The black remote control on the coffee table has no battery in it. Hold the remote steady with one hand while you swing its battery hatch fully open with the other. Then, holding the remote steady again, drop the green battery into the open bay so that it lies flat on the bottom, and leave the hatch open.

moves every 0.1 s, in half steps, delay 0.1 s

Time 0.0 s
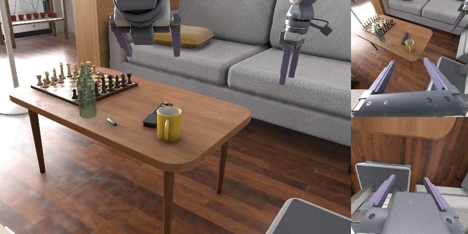C525 R592577484500600500559500581080e571452520 L493538401508564577600495494080e489424352

hold
R484496510500506500500 L498502514
R459488525500516500500 L496506539500502500500
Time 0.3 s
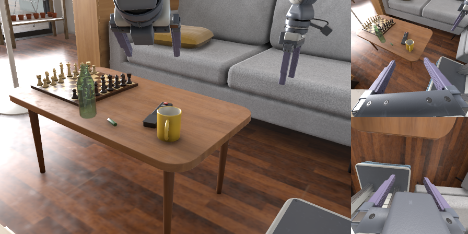C525 R591577485500600500559500581080e571451519 L493538401508564577600495494080e489424353

R429482545500528500500 L494510567500506500500
R409476557500536500500 L491514589501508503500
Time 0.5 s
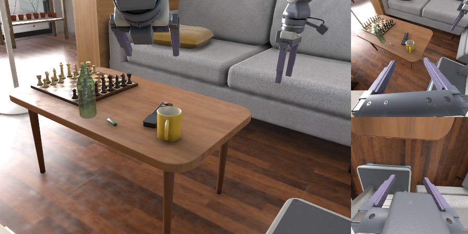C525 R586575488500600500564500576080e567446516 L492539406509564577600495493080e487425357

R396472566500540500500 L489516601501508503500
R389470568500542500500 L487516607501508503496
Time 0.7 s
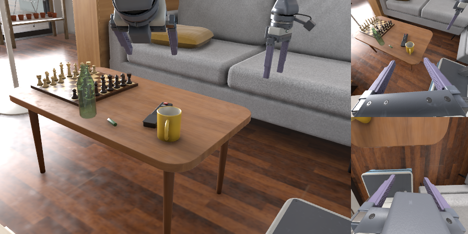C525 R580574492500600500571500571080e565443514 L492540412510563577599495491080e486425361

R389468568500542500500 L487516609501508503500
R389470568500544500500 L486518611501510503485
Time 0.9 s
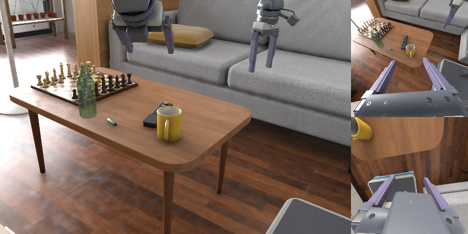C525 R568571499500600500581500559080e561434506 L490542423512563576599496488076e484428375

R389470568500544500500 L488518612501510503500
R388470570499544502495 L488516612501508503478
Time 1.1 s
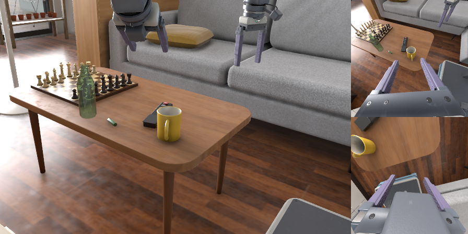C525 R561569503501600500586499551080e560432505 L489543430513563576599496486061e483429379

R388470570499542502500 L489516610501508503500
R388468570500542500497 L487516609501508503479
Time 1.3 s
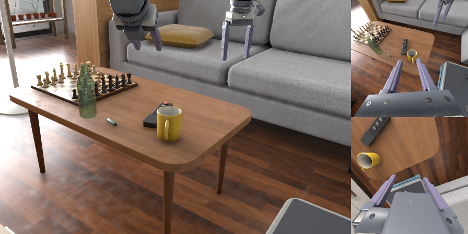C525 R552566508500600500592500539075e559430502 L488544440515563576599497483039e484430388

R388468570500542500500 L487518609501508503500
R389470568500544500500 L489516610501508503489
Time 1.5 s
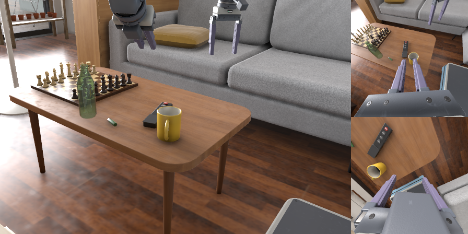C525 R542564514500600500596500528073e558430500 L487546449517563576598497480018e485432396

R389470568500544500500 L488516612501508503500
R389470568500544500500 L488516612502508501495
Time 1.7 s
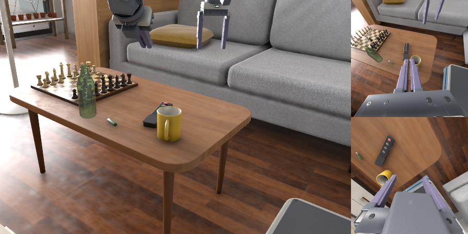C525 R530561521500600500599500512073e555432499 L485548460519563575597498477005e487436406

R389470568502542501500 L487516609502508501500
R389470568501542503500 L487516607501508503500
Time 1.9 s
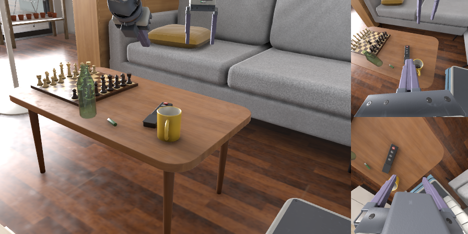C525 R521558527501600500600499500073e553435499 L484549470521563575597498475000e489439412

R393472567501542503500 L489516603501508503500
R399474563499540502500 L489514595501508503500
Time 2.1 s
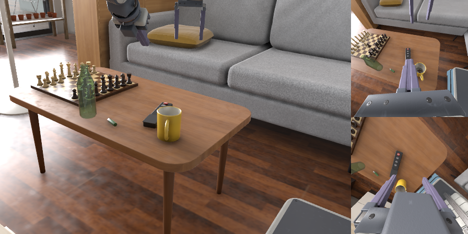C525 R514556531500600500600500491073e552437499 L483550476522563575596499473000e490440415

R412476554500534500500 L491512581
R427480544500526500500 L492510565499504502500
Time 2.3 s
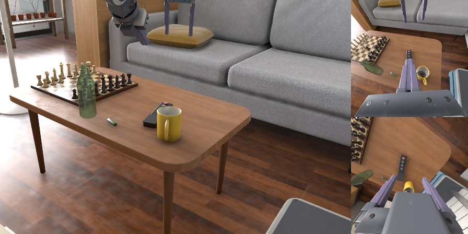C525 R506554536500600499598500479073e550443500 L482552484523563574596499471000e492444419

R451486531502518501500 L495506542
L497504522500502500500
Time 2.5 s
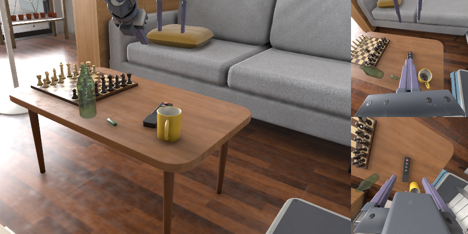C525 R500553540501600499596499472073e549450500 L482552490524563574595500469000e493446422

R489496507
hold
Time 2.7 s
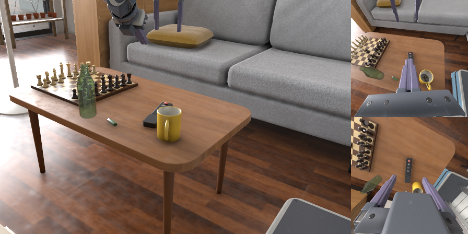C525 R498552541500600500595500469073e548454500 L481553491524563574595500469000e494448423

hold
hold
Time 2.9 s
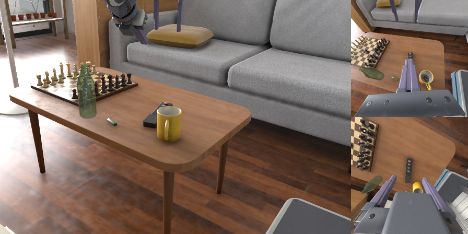C525 R497552541500600500595500469073e548454500 L481553492525563574595500469000e494448423

R500500500
R500506500 L500504500
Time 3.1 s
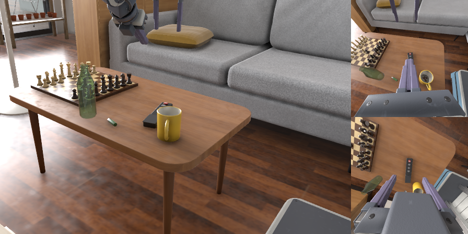C525 R497552541500600500595500469073e548454500 L481553492525563574595500469000e493448423

R500514500e500516500 L500514500e500514500
R500526500e500528500 L500526500e500528500
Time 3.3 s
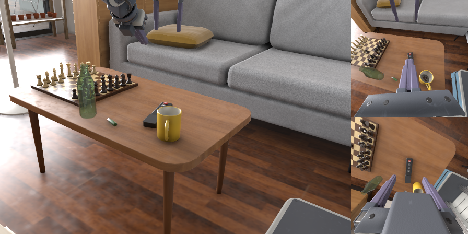C525 R497552541500600500595500469073e548454500 L481553492524563574595500469000e493448423

R500538500e500540500 L500540500e500540500
R500548500e500548500 L500548500e500548500
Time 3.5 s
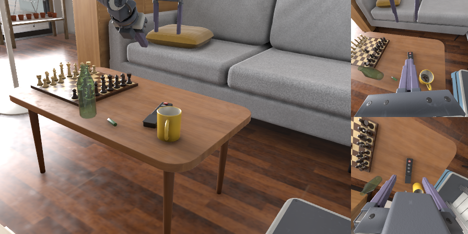C525 R497556541500600500595500469073e548458500 L481557492525563574595500469000e493452423

R500560500e499558502 L500560500e499558502
R500562500e499560502 L500562500e497560501
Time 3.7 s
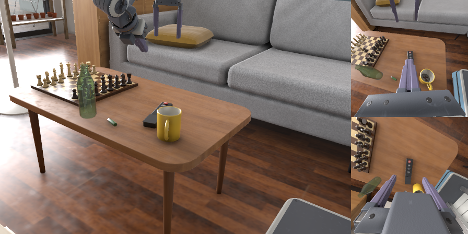C525 R497561541500600500595500469073e548463500 L481561492524563574595500469000e493456423

R500554500e500554500 L500554500e499554502
R500552500e500554500 L500552500e500552500
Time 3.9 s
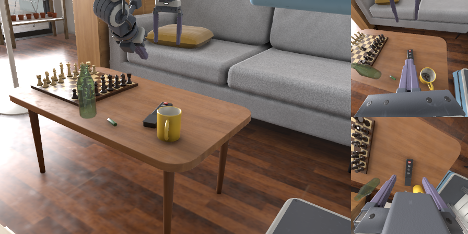C525 R497565541500600500595500469073e548465500 L481565492525563574595500469000e493459423

R500554500e500554500 L500552500e500554500
R500556500e500556500 L500556500e500554500
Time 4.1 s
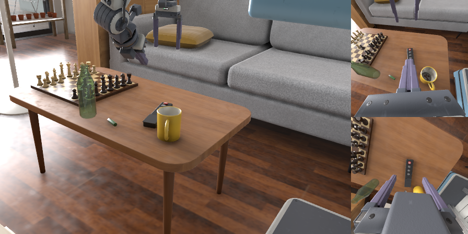C525 R497569541500600500595500469073e548470500 L481570492524563574595500469000e493464423

R500552500e500552500 L500552500e500552500
R500550500e500550500 L500550500e500550500
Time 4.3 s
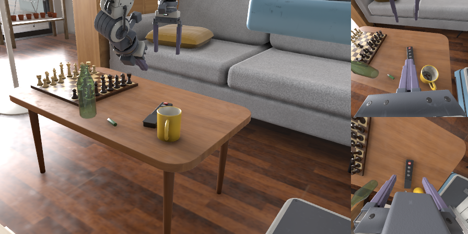C525 R497575541500600500595500469073e548477500 L481575492525563574595500469000e493471423

R500548500e500548500 L500548500e500548500
R500548500e500548500 L500548500e500548500
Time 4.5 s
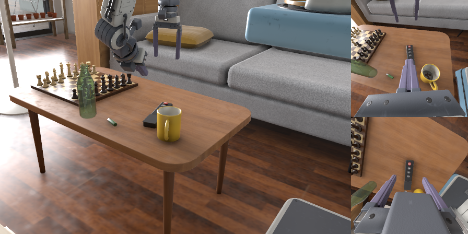C525 R497579541500600500595500469073e548481500 L481580492525563574595500469000e493475423

R500548500e500548500 L500548500e500548500
R500544500e500546500 L500544500e500546500
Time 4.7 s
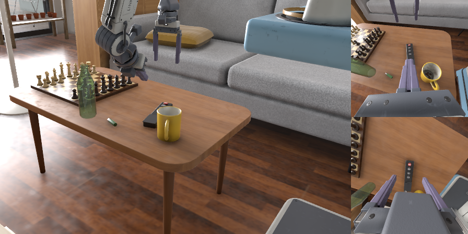C525 R497583541500600500595500469073e548485500 L481584492525563574595500469000e493479423

R500546500e500548500 L500546500e500548500
R500550500e500550500 L500550500e500550500
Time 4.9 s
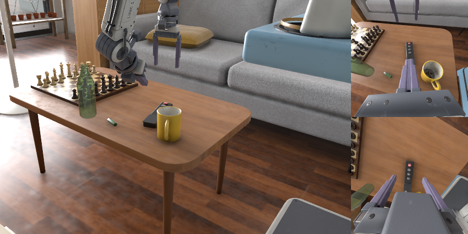C525 R497586541500600500595500469073e548487500 L481586492524563574595500469000e493481423

R500548500e500548500 L500548500e500548500
R500546500e500546500 L500546500e500546500
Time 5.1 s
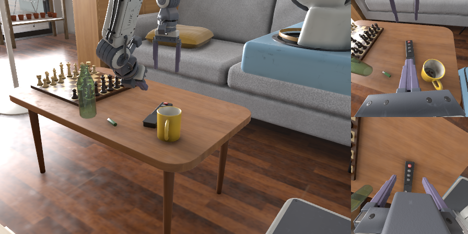C525 R497590541500600500595500469073e548491500 L481591492525563574595500469000e493485423

R500542500e500544500 L500542500e500544500
R500546500e500546500 L500546500e500546500
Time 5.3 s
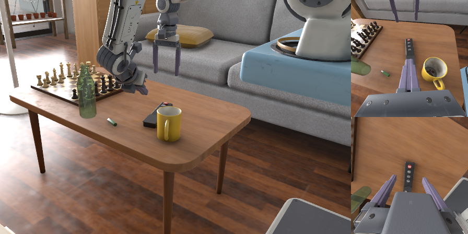C525 R497594541500600500595500469073e548495500 L481595492525563574595500469000e493489423

R500546500e500546500 L500546500e500546500
R500544500e500544500 L500544500e500544500
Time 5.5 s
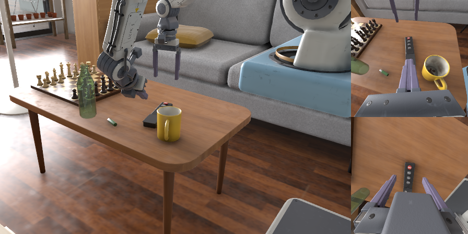C525 R497598541500600500595500469073e548499500 L481598492525563574595500469000e493493423

R500544500e500544500 L500544500e500544500
R500542500e500542500 L500542500e500542500
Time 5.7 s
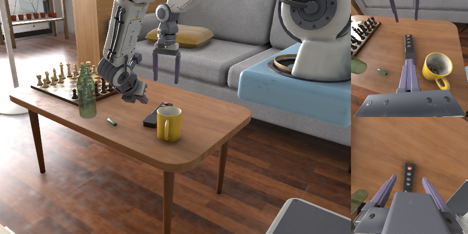C525 R497601541500600500595500469073e548503500 L481602492525563574595500469000e493496423

R500540500e500540500 L500540500e500540500
R500538500e500538500 L500538500e502540501
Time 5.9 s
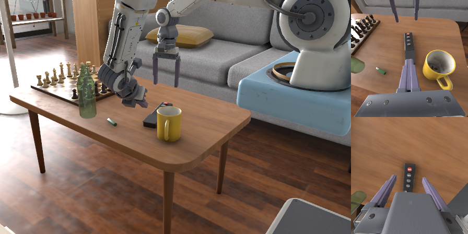C525 R497606541500600500595500469073e548508500 L481607492525563574595500469000e493502423

R500538500e502538501 L500538500e503538499
R500532500e503536499 L500532500e503534499
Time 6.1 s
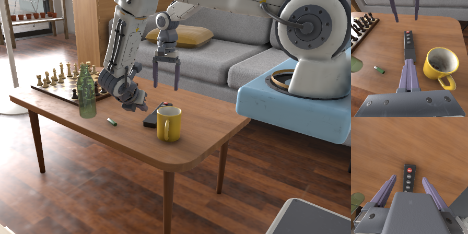C525 R497609541500600500595500469073e548511500 L481610492524563574595500469000e493505423

R500522500 L500522500
hold
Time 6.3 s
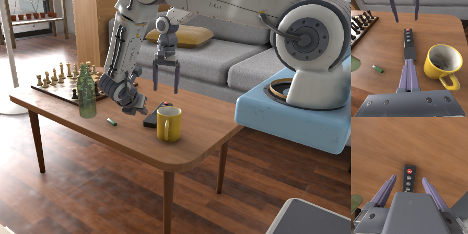C525 R497611541500600500595500469073e548513500 L481612492524563574595500469000e493506423

L500504500
hold
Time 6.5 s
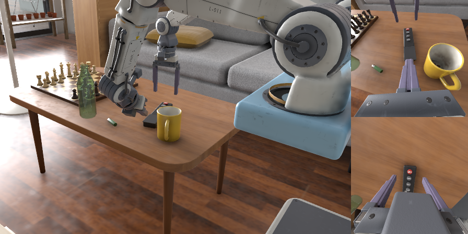C525 R497612541500600500595500469073e548514500 L481612492524563574595500469000e494508423

hold
hold
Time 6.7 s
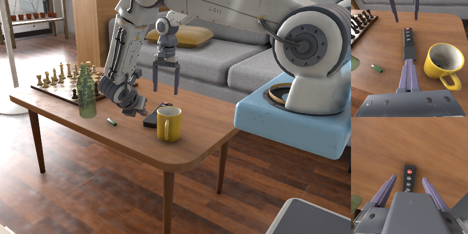C525 R497612541500600500595500469073e548514500 L481613492525563574595500469000e493508423

R501518498 L500512500
R501536496500500500497 L502524501
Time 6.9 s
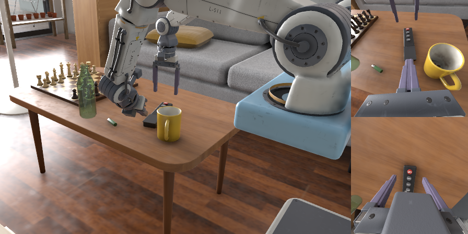C525 R497612541500600500595500469073e548514500 L481613492524563574595500469000e493508423

R499558496 L504536501
R499566496500500500495 L505542504
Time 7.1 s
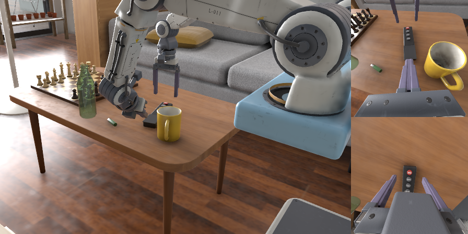C525 R497615541500600500595500469070e548516500 L481615492525563574595500469000e493509423

R499564497 L503544505501498503500
R501558498 L504546508
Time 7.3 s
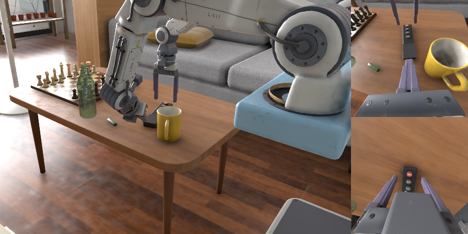C525 R497621540500600500595500469067e547521500 L482618492525563574595500469000e493512424

R500544500 L503542509
R500534500 L505536512
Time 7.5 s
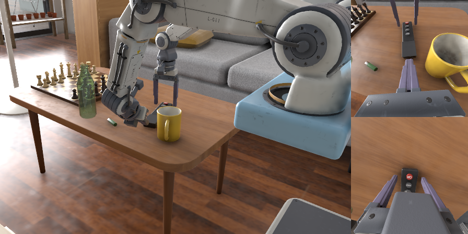C525 R497627540500600500595500469067e547527500 L482623493523563574595501469000e493518425

L505528516
R500508500500498500460 L507520519
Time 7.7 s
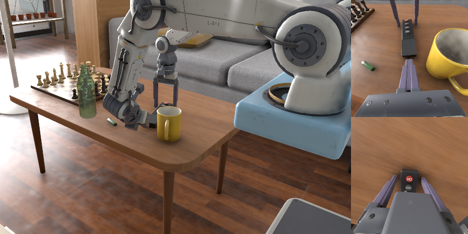C525 R497629540500600500595500469067e548530500 L482626494523563574595501470000e494520426

R500502500500498500460 L507512519
R500500500500500500460 L507508517
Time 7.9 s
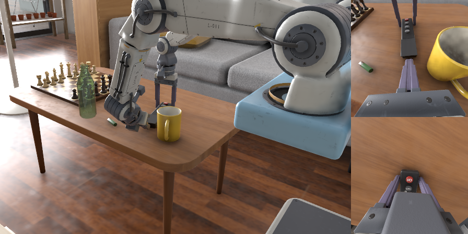C525 R497629540500600500595500469047e548530500 L483627495523563574595501470000e494521426

R500500500500500500490 L504504514
R500500500500500500490 L503502511
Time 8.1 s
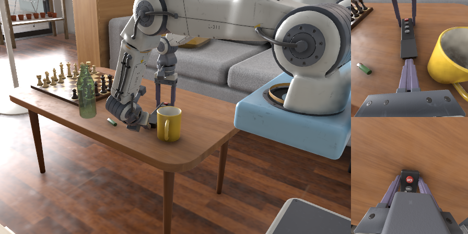C525 R497629540500600500595500470047e548530500 L483627497523563574595501470000e495522427

R500500500500500500490 L502500507
hold
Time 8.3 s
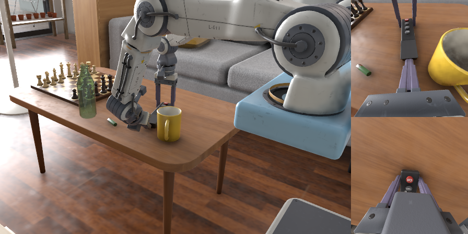C525 R497629540500600500595500470047e548530500 L484628498523563574595501470000e495523428

hold
hold
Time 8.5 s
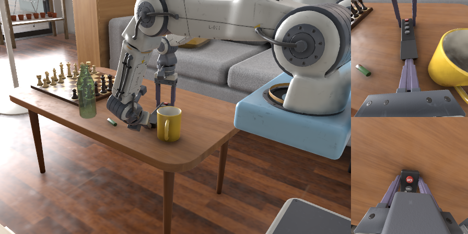C525 R497629540500600500595500470047e548530500 L484628498523563574595501470000e495523428

hold
L500488500
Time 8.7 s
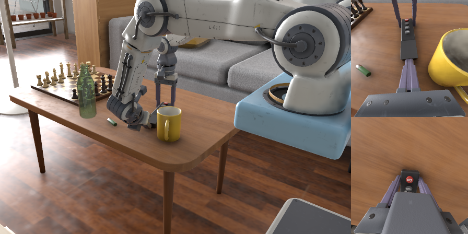C525 R497629540500600500595500470047e548530500 L484628498523563574595501470000e495523428

L502476501
L502460507498500499500
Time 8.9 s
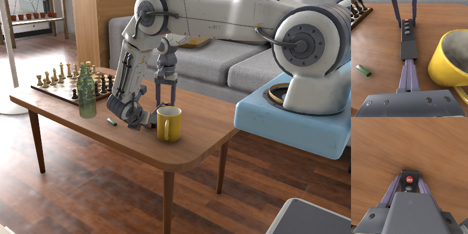C525 R497629540500600500595500470047e548530500 L484626498523563574595501470000e495521428

L507452517496500501500
L509448530493500502500
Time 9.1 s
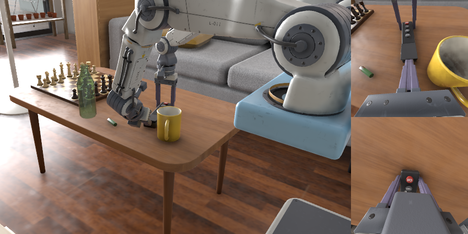C525 R497629540500600500595500470047e548530500 L484622499523563574595501470000e496517428

L515452540491500503500
L517456547491500503500
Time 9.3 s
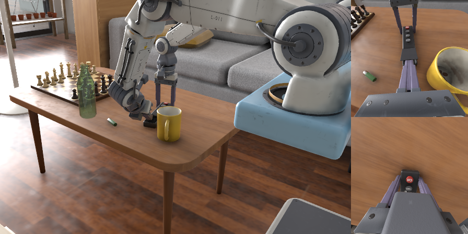C525 R497629540500600500595500470047e548530500 L485619501523565573595501470000e497515429

L519462552489500503500
L518470556489500503500
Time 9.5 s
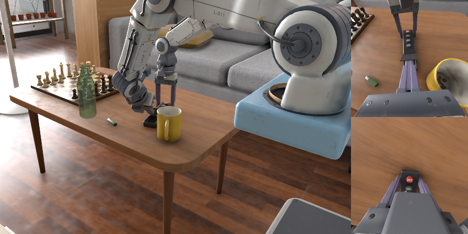C525 R497629540500600500595500470047e548530500 L486615505522567571595501470000e500512431

L519482560488500505500
L518494556490500505500
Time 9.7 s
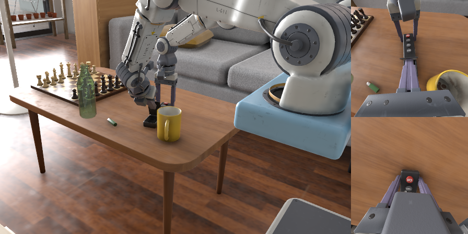C525 R497629540500600500595500470047e548530500 L488613510522570568595500470000e502509433

L517502552491500503500
L513508540
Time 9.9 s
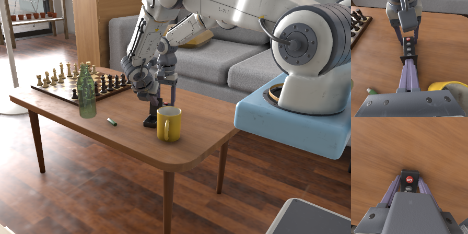C525 R497629540500600500595500470047e548530500 L489613515521572566595501470000e505510436

L510510528
L505508516
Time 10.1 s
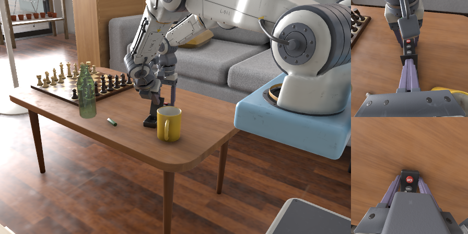C525 R497629540500600500595500470047e548530500 L490613518521573565595500469000e507511438

hold
hold
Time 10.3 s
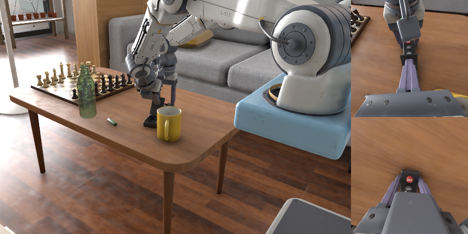C525 R497629541500600500595500469047e548530500 L490614519521574565595500470000e508513439

L501502503
hold
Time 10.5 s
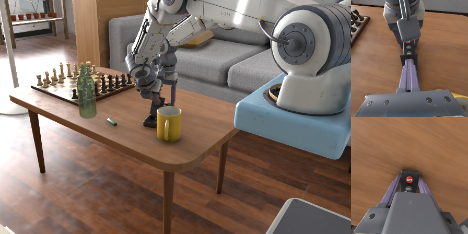C525 R497629541500600500595500469047e548530500 L490614519521574565595500469000e508513439

hold
L492498487498494499500
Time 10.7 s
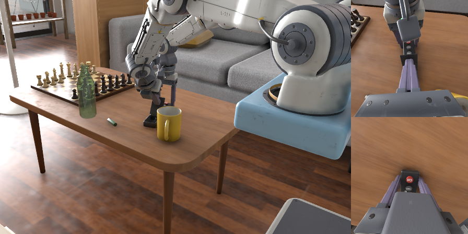C525 R497629541500600500595500469047e548530500 L490614519520574565595500470000e508513439

L481494475496486501510
L462488461492474500507
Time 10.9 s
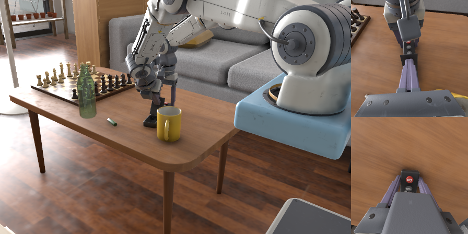C525 R497629540500600500595500469047e548530500 L490614518520574564596500471000e508512439

L447486456490464499512
L434486456486458498500
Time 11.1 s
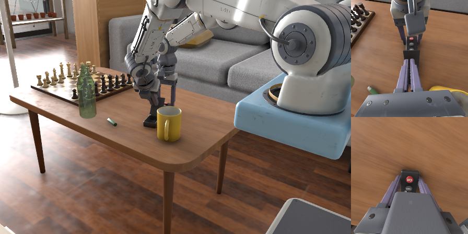C525 R497629540500600500595500470047e548530500 L485612514513576564598499481009e507507437

L425488460486456498519
L419492464485454500500
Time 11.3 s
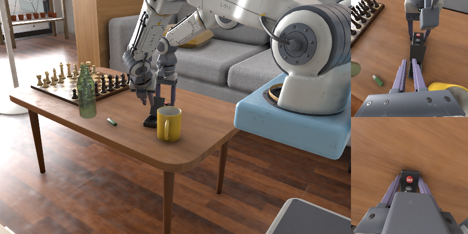C525 R497629540500600500595500470047e548530500 L481612511507578563600498491027e507506436

L415494469485454500509
L414498473485454500500
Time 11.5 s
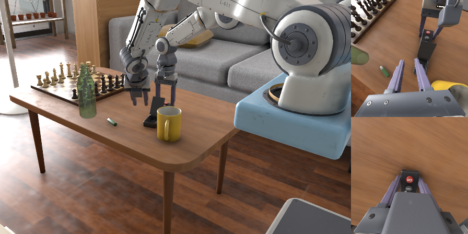C525 R497629540500600500595500470047e548530500 L473611508498581559600497508037e505503434

L414502475486454498500
L421508477486454498500
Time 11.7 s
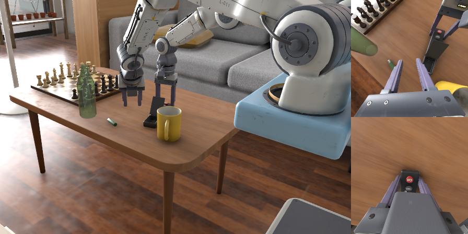C525 R497629540500600500595500470047e548530500 L467611506492583556598498517037e505503434

L428512482486454498500
L442516486485456500500
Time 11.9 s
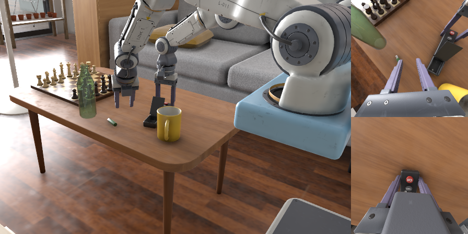C525 R497629540500600500595500470047e548530500 L459612503485586549594498533037e504505434

L453518489487460500500
L469522492489468501500
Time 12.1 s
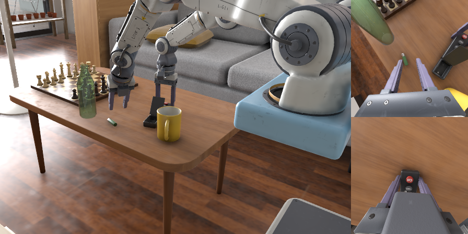C525 R497629540500600500595500470047e548530500 L455614502479588544590499544037e504508434

L478520495494476500500
L489516496
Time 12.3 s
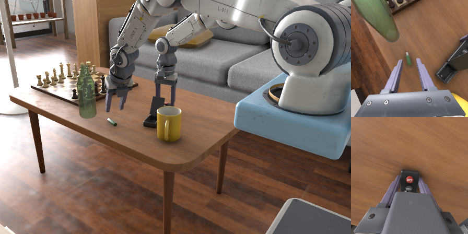C525 R497629540500600500595500470047e548530500 L453615502477588541587500550037e504509435

hold
hold
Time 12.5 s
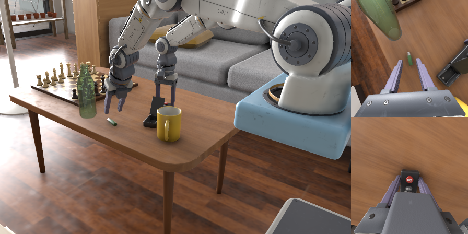C525 R497629540500600500595500470047e548530500 L452616502475589539585500553037e504511435

hold
hold
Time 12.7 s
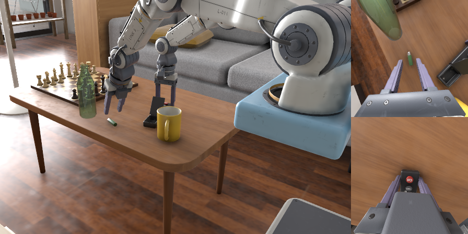C525 R497629540500600500595500470047e548530500 L452616502475589539585500553037e504511435

L496520507
L491538514500500500493
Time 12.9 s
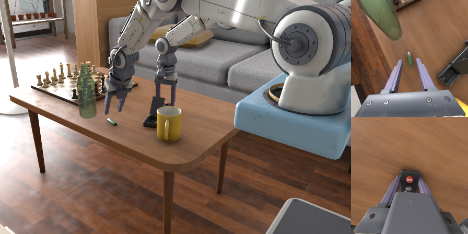C525 R497629540500600500595500470047e548530500 L452616502475589539585500553037e504511435

L490554518
L491556516500500500493
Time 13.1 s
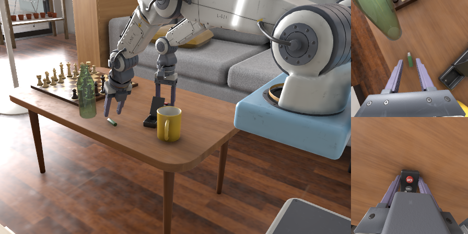C525 R497629540500600500595500470047e548530500 L451620503475589539585500553030e504515436

L495548511
L496536507
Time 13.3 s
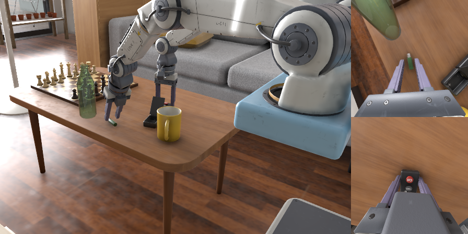C525 R497629540500600500595500470047e548530500 L450625504475589539585500553028e504521436

hold
L499508502
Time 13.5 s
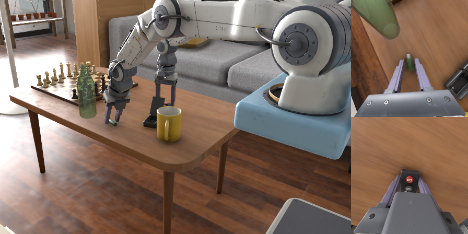C525 R497629540500600500595500470047e548530500 L450628505475589539585500553028e504526436

L499502502
hold
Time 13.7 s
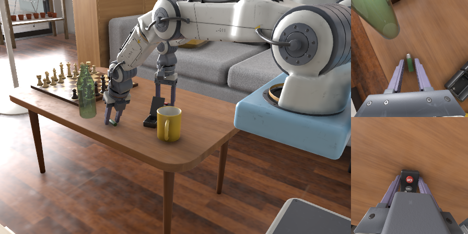C525 R497629540500600500595500470047e548530500 L450628505475589539585500553028e504527436

L500500500500500500472
hold
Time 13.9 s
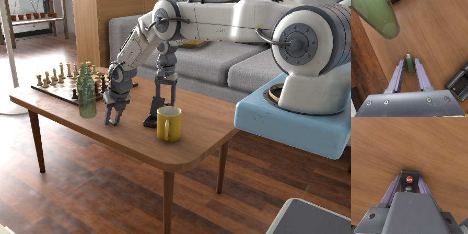C525 R497629540500600500595500470047e548530500 L450628505475589539585500553017e504527436

hold
hold
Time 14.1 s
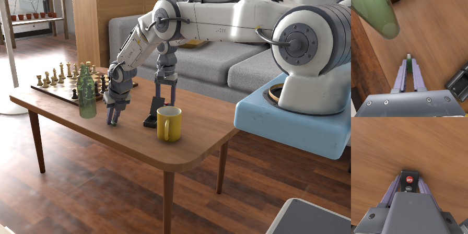C525 R497629540500600500595500470047e548530500 L450628505475589539585500553013e504527436

L500500500
hold
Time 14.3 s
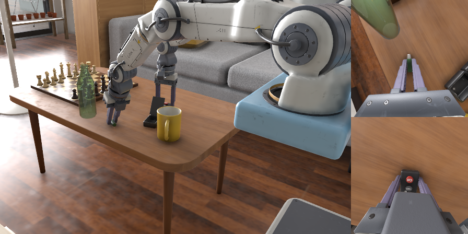C525 R497629540500600500595500470047e548530500 L450628505475589539585500553013e504527436

hold
L504480501500502500500
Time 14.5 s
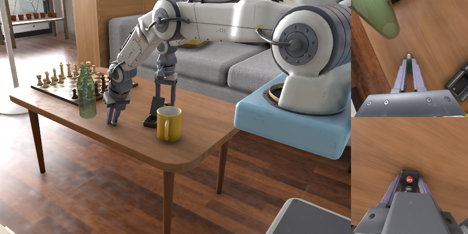C525 R497629540500600500595500470047e548530500 L450628505475589539585500553013e504527436

L508462500500506500500
L516448501500518500500
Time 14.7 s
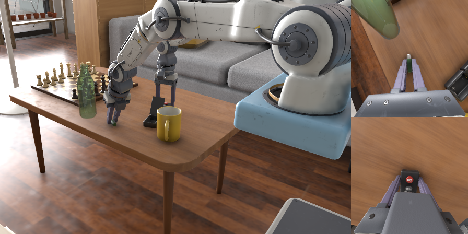C525 R497629540500600500595500470047e548530500 L450627505475589539585500553013e504526436

L527450502500528500500
L537454501500538500500
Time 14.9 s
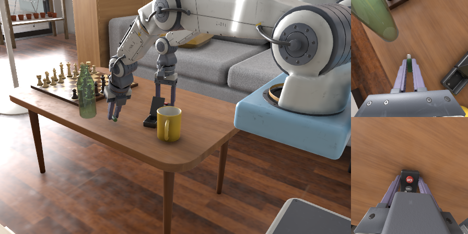C525 R497629540500600500595500470047e548530500 L452623505477589540588501548013e504521436

L546460502500542500500
L554466500500544500500
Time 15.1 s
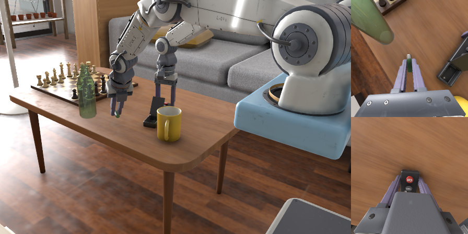C525 R497629540500600500595500470047e548530500 L456618506483589543593501535013e504514436

L561474500500546500500
L566480502500546500500
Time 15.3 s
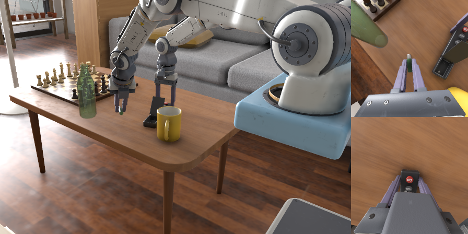C525 R497629540500600500595500470047e548530500 L459616506487589544596501526013e504512436

L566486502500546500500
L568494503501546498500
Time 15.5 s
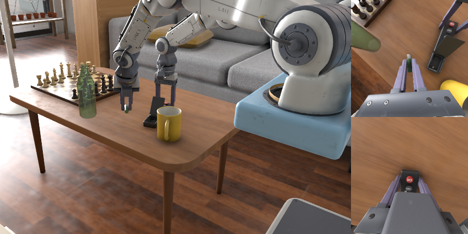C525 R497629540500600500595500470047e548530500 L465615506493589546599501513013e505509436

L569500501501544498500
L568506503501544498500
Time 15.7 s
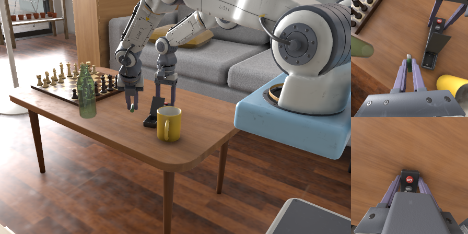C525 R497629540500600500595500470047e548530500 L471614506499589546600500500013e506507436

L564510503500544500500
L556518503500544500500
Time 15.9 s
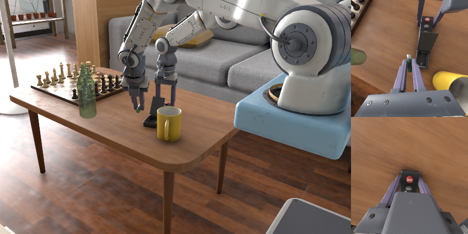C525 R497629540500600500595500470047e548530500 L476615506505589546599500488013e506507436

L549522503500540500500
L541524502500534500500
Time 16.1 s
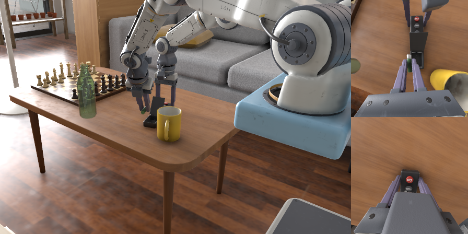C525 R497629540500600500595500470047e548530500 L482617507512589545596501472013e507509437

L532526504500526500500
L524528505
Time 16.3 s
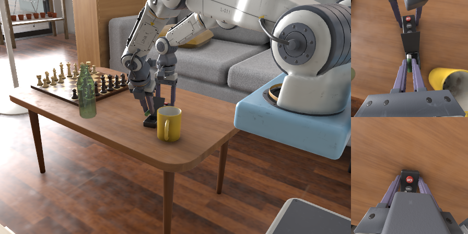C525 R497629540500600500595500470047e548530500 L484618507515589544594501466013e507510438

L515528507
L509522505500502500500
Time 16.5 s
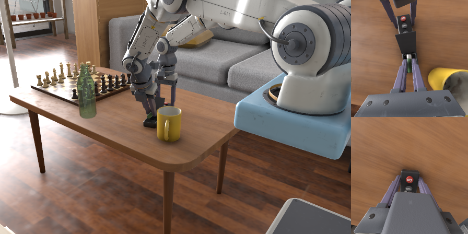C525 R497629540500600500595500470047e548530500 L487621508518589543592500461013e508513439

hold
hold
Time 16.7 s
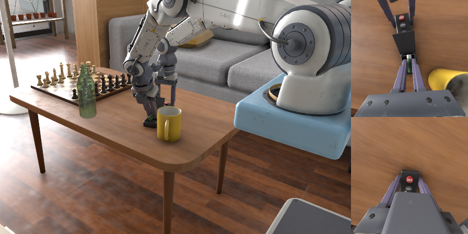C525 R497629540500600500595500470047e548530500 L487623508518589543592500461013e508514439

hold
hold
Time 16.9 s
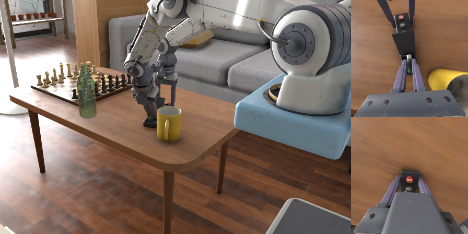C525 R497629540500600500595500470047e548530500 L487623508518589543592500461013e508515439

L500500500500492500500
L500502500500488500500
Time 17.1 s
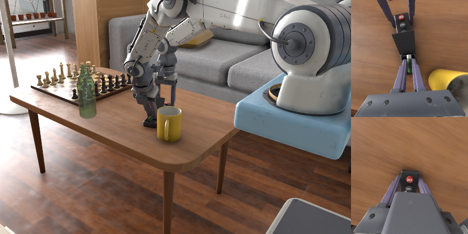C525 R497629540500600500595500470047e548530500 L487623508517589543593500462013e508515439

L500504500500488500500
hold
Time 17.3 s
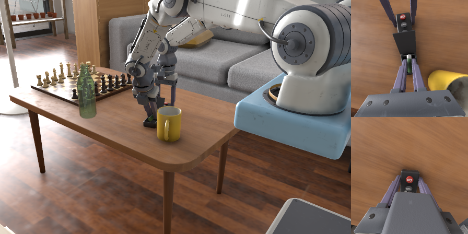C525 R497629540500600500595500470047e548530500 L487623508515589544594500466013e508514439

L500504500
L500502500500500500514
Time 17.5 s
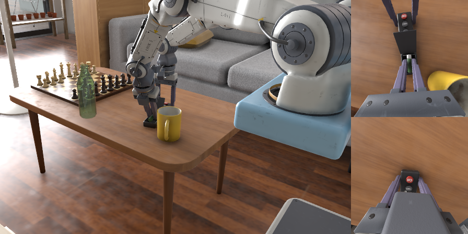C525 R497629540500600500595500470047e548530500 L487623508515589544594500467013e508514439

L500502500500500500500
L500500500
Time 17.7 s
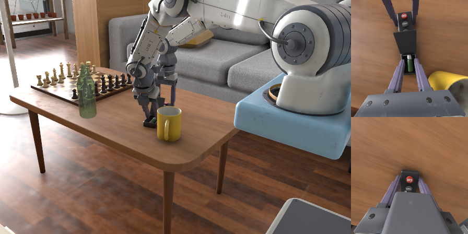C525 R497629540500600500595500470047e548530500 L487624508515589544594500467027e508514439

hold
hold
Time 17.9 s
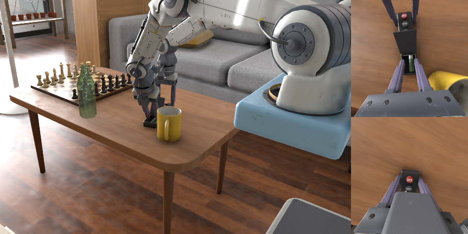C525 R497629540500600500595500470047e548530500 L487624508515589544594500467027e508514439

hold
R500500500500500500519 L499482497
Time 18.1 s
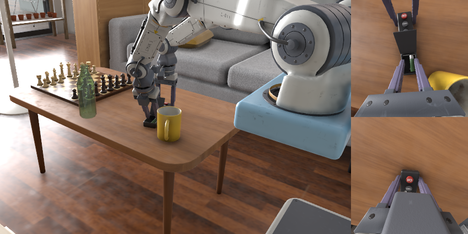C525 R497629540500600500595500470047e548530500 L487624508515589544594500467027e508514439

L498460493
L493432481
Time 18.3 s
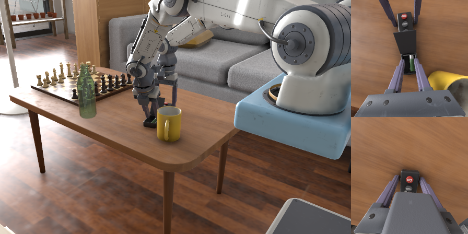C525 R497629540500600500595500470066e548530500 L487622508515589544594500467027e508514439

R500498500 L491416470
R500484500 L485412460
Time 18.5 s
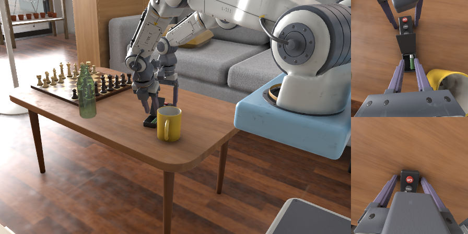C525 R497629540500600500595500470066e548530500 L487617506515589544594501467027e508509438

R500466500 L487420456
R501440503 L488436458
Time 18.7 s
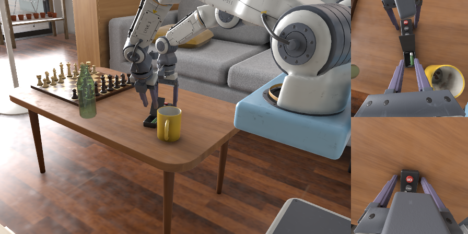C525 R497628540500600500595500470066e548529500 L485609503515589544594501467027e508501436

R503422505 L490452465
R503414509 L493472477
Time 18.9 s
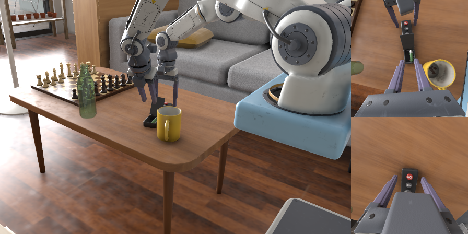C525 R497623540500600500595500470066e547525500 L484604499515589544594501467027e508495433

R503418509
R503430509 L499496496
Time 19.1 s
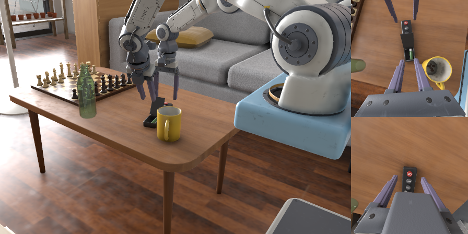C525 R498615541500600500595500470066e548518500 L484601498515589544594501467027e508492432

R503444509
R503466505
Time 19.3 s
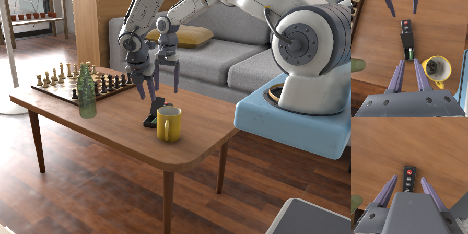C525 R498608542500600500595500470066e549512501 L484601497515589544594500467027e508492431

hold
hold
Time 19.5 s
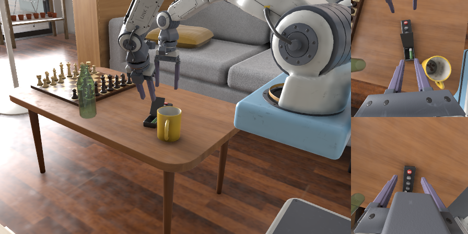C525 R498607543500600500595500470066e549511501 L484601497515589544594500467027e508492431

hold
hold
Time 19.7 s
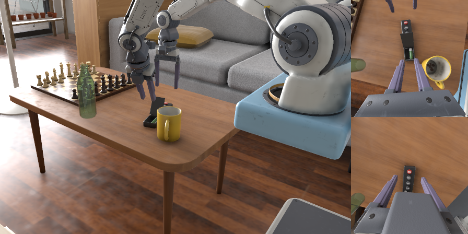C525 R498606543500600500595500470066e549511501 L484601497515589544594500467027e508492431

hold
hold
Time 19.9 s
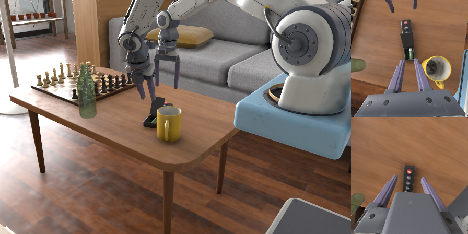C525 R498606543500600500595500470066e549511501 L484601497515589544594500467027e508492431

hold
hold
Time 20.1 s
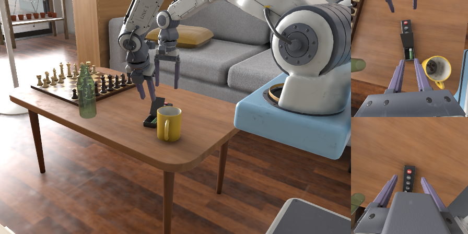C525 R498607543500600500595500470066e549511501 L484601497515589544594500467027e508492431

hold
hold
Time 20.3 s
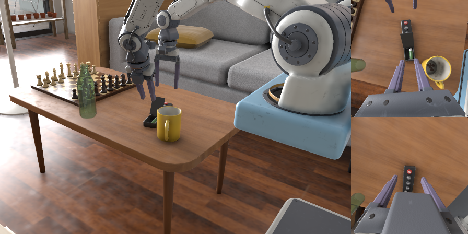C525 R498607543500600500595500470066e549511501 L484601497515589544594500467027e508492431

hold
hold
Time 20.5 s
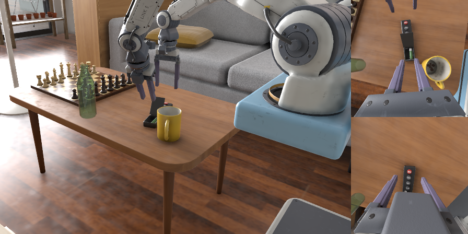C525 R498607543500600500595500470066e549511501 L484601497515589544594500467027e508492431

hold
hold
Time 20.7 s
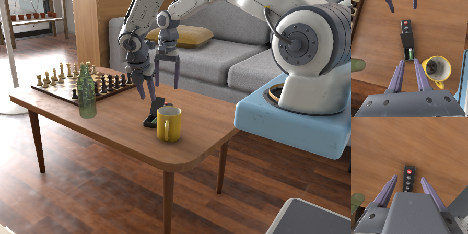C525 R498607543500600500595500470066e549511501 L484601497515589544594500467027e508492431

hold
hold
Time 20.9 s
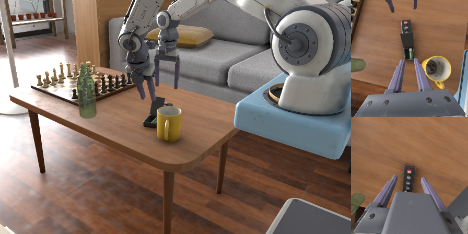C525 R498607543500600500595500470066e549511501 L484601497515589544594500467027e508492431

done
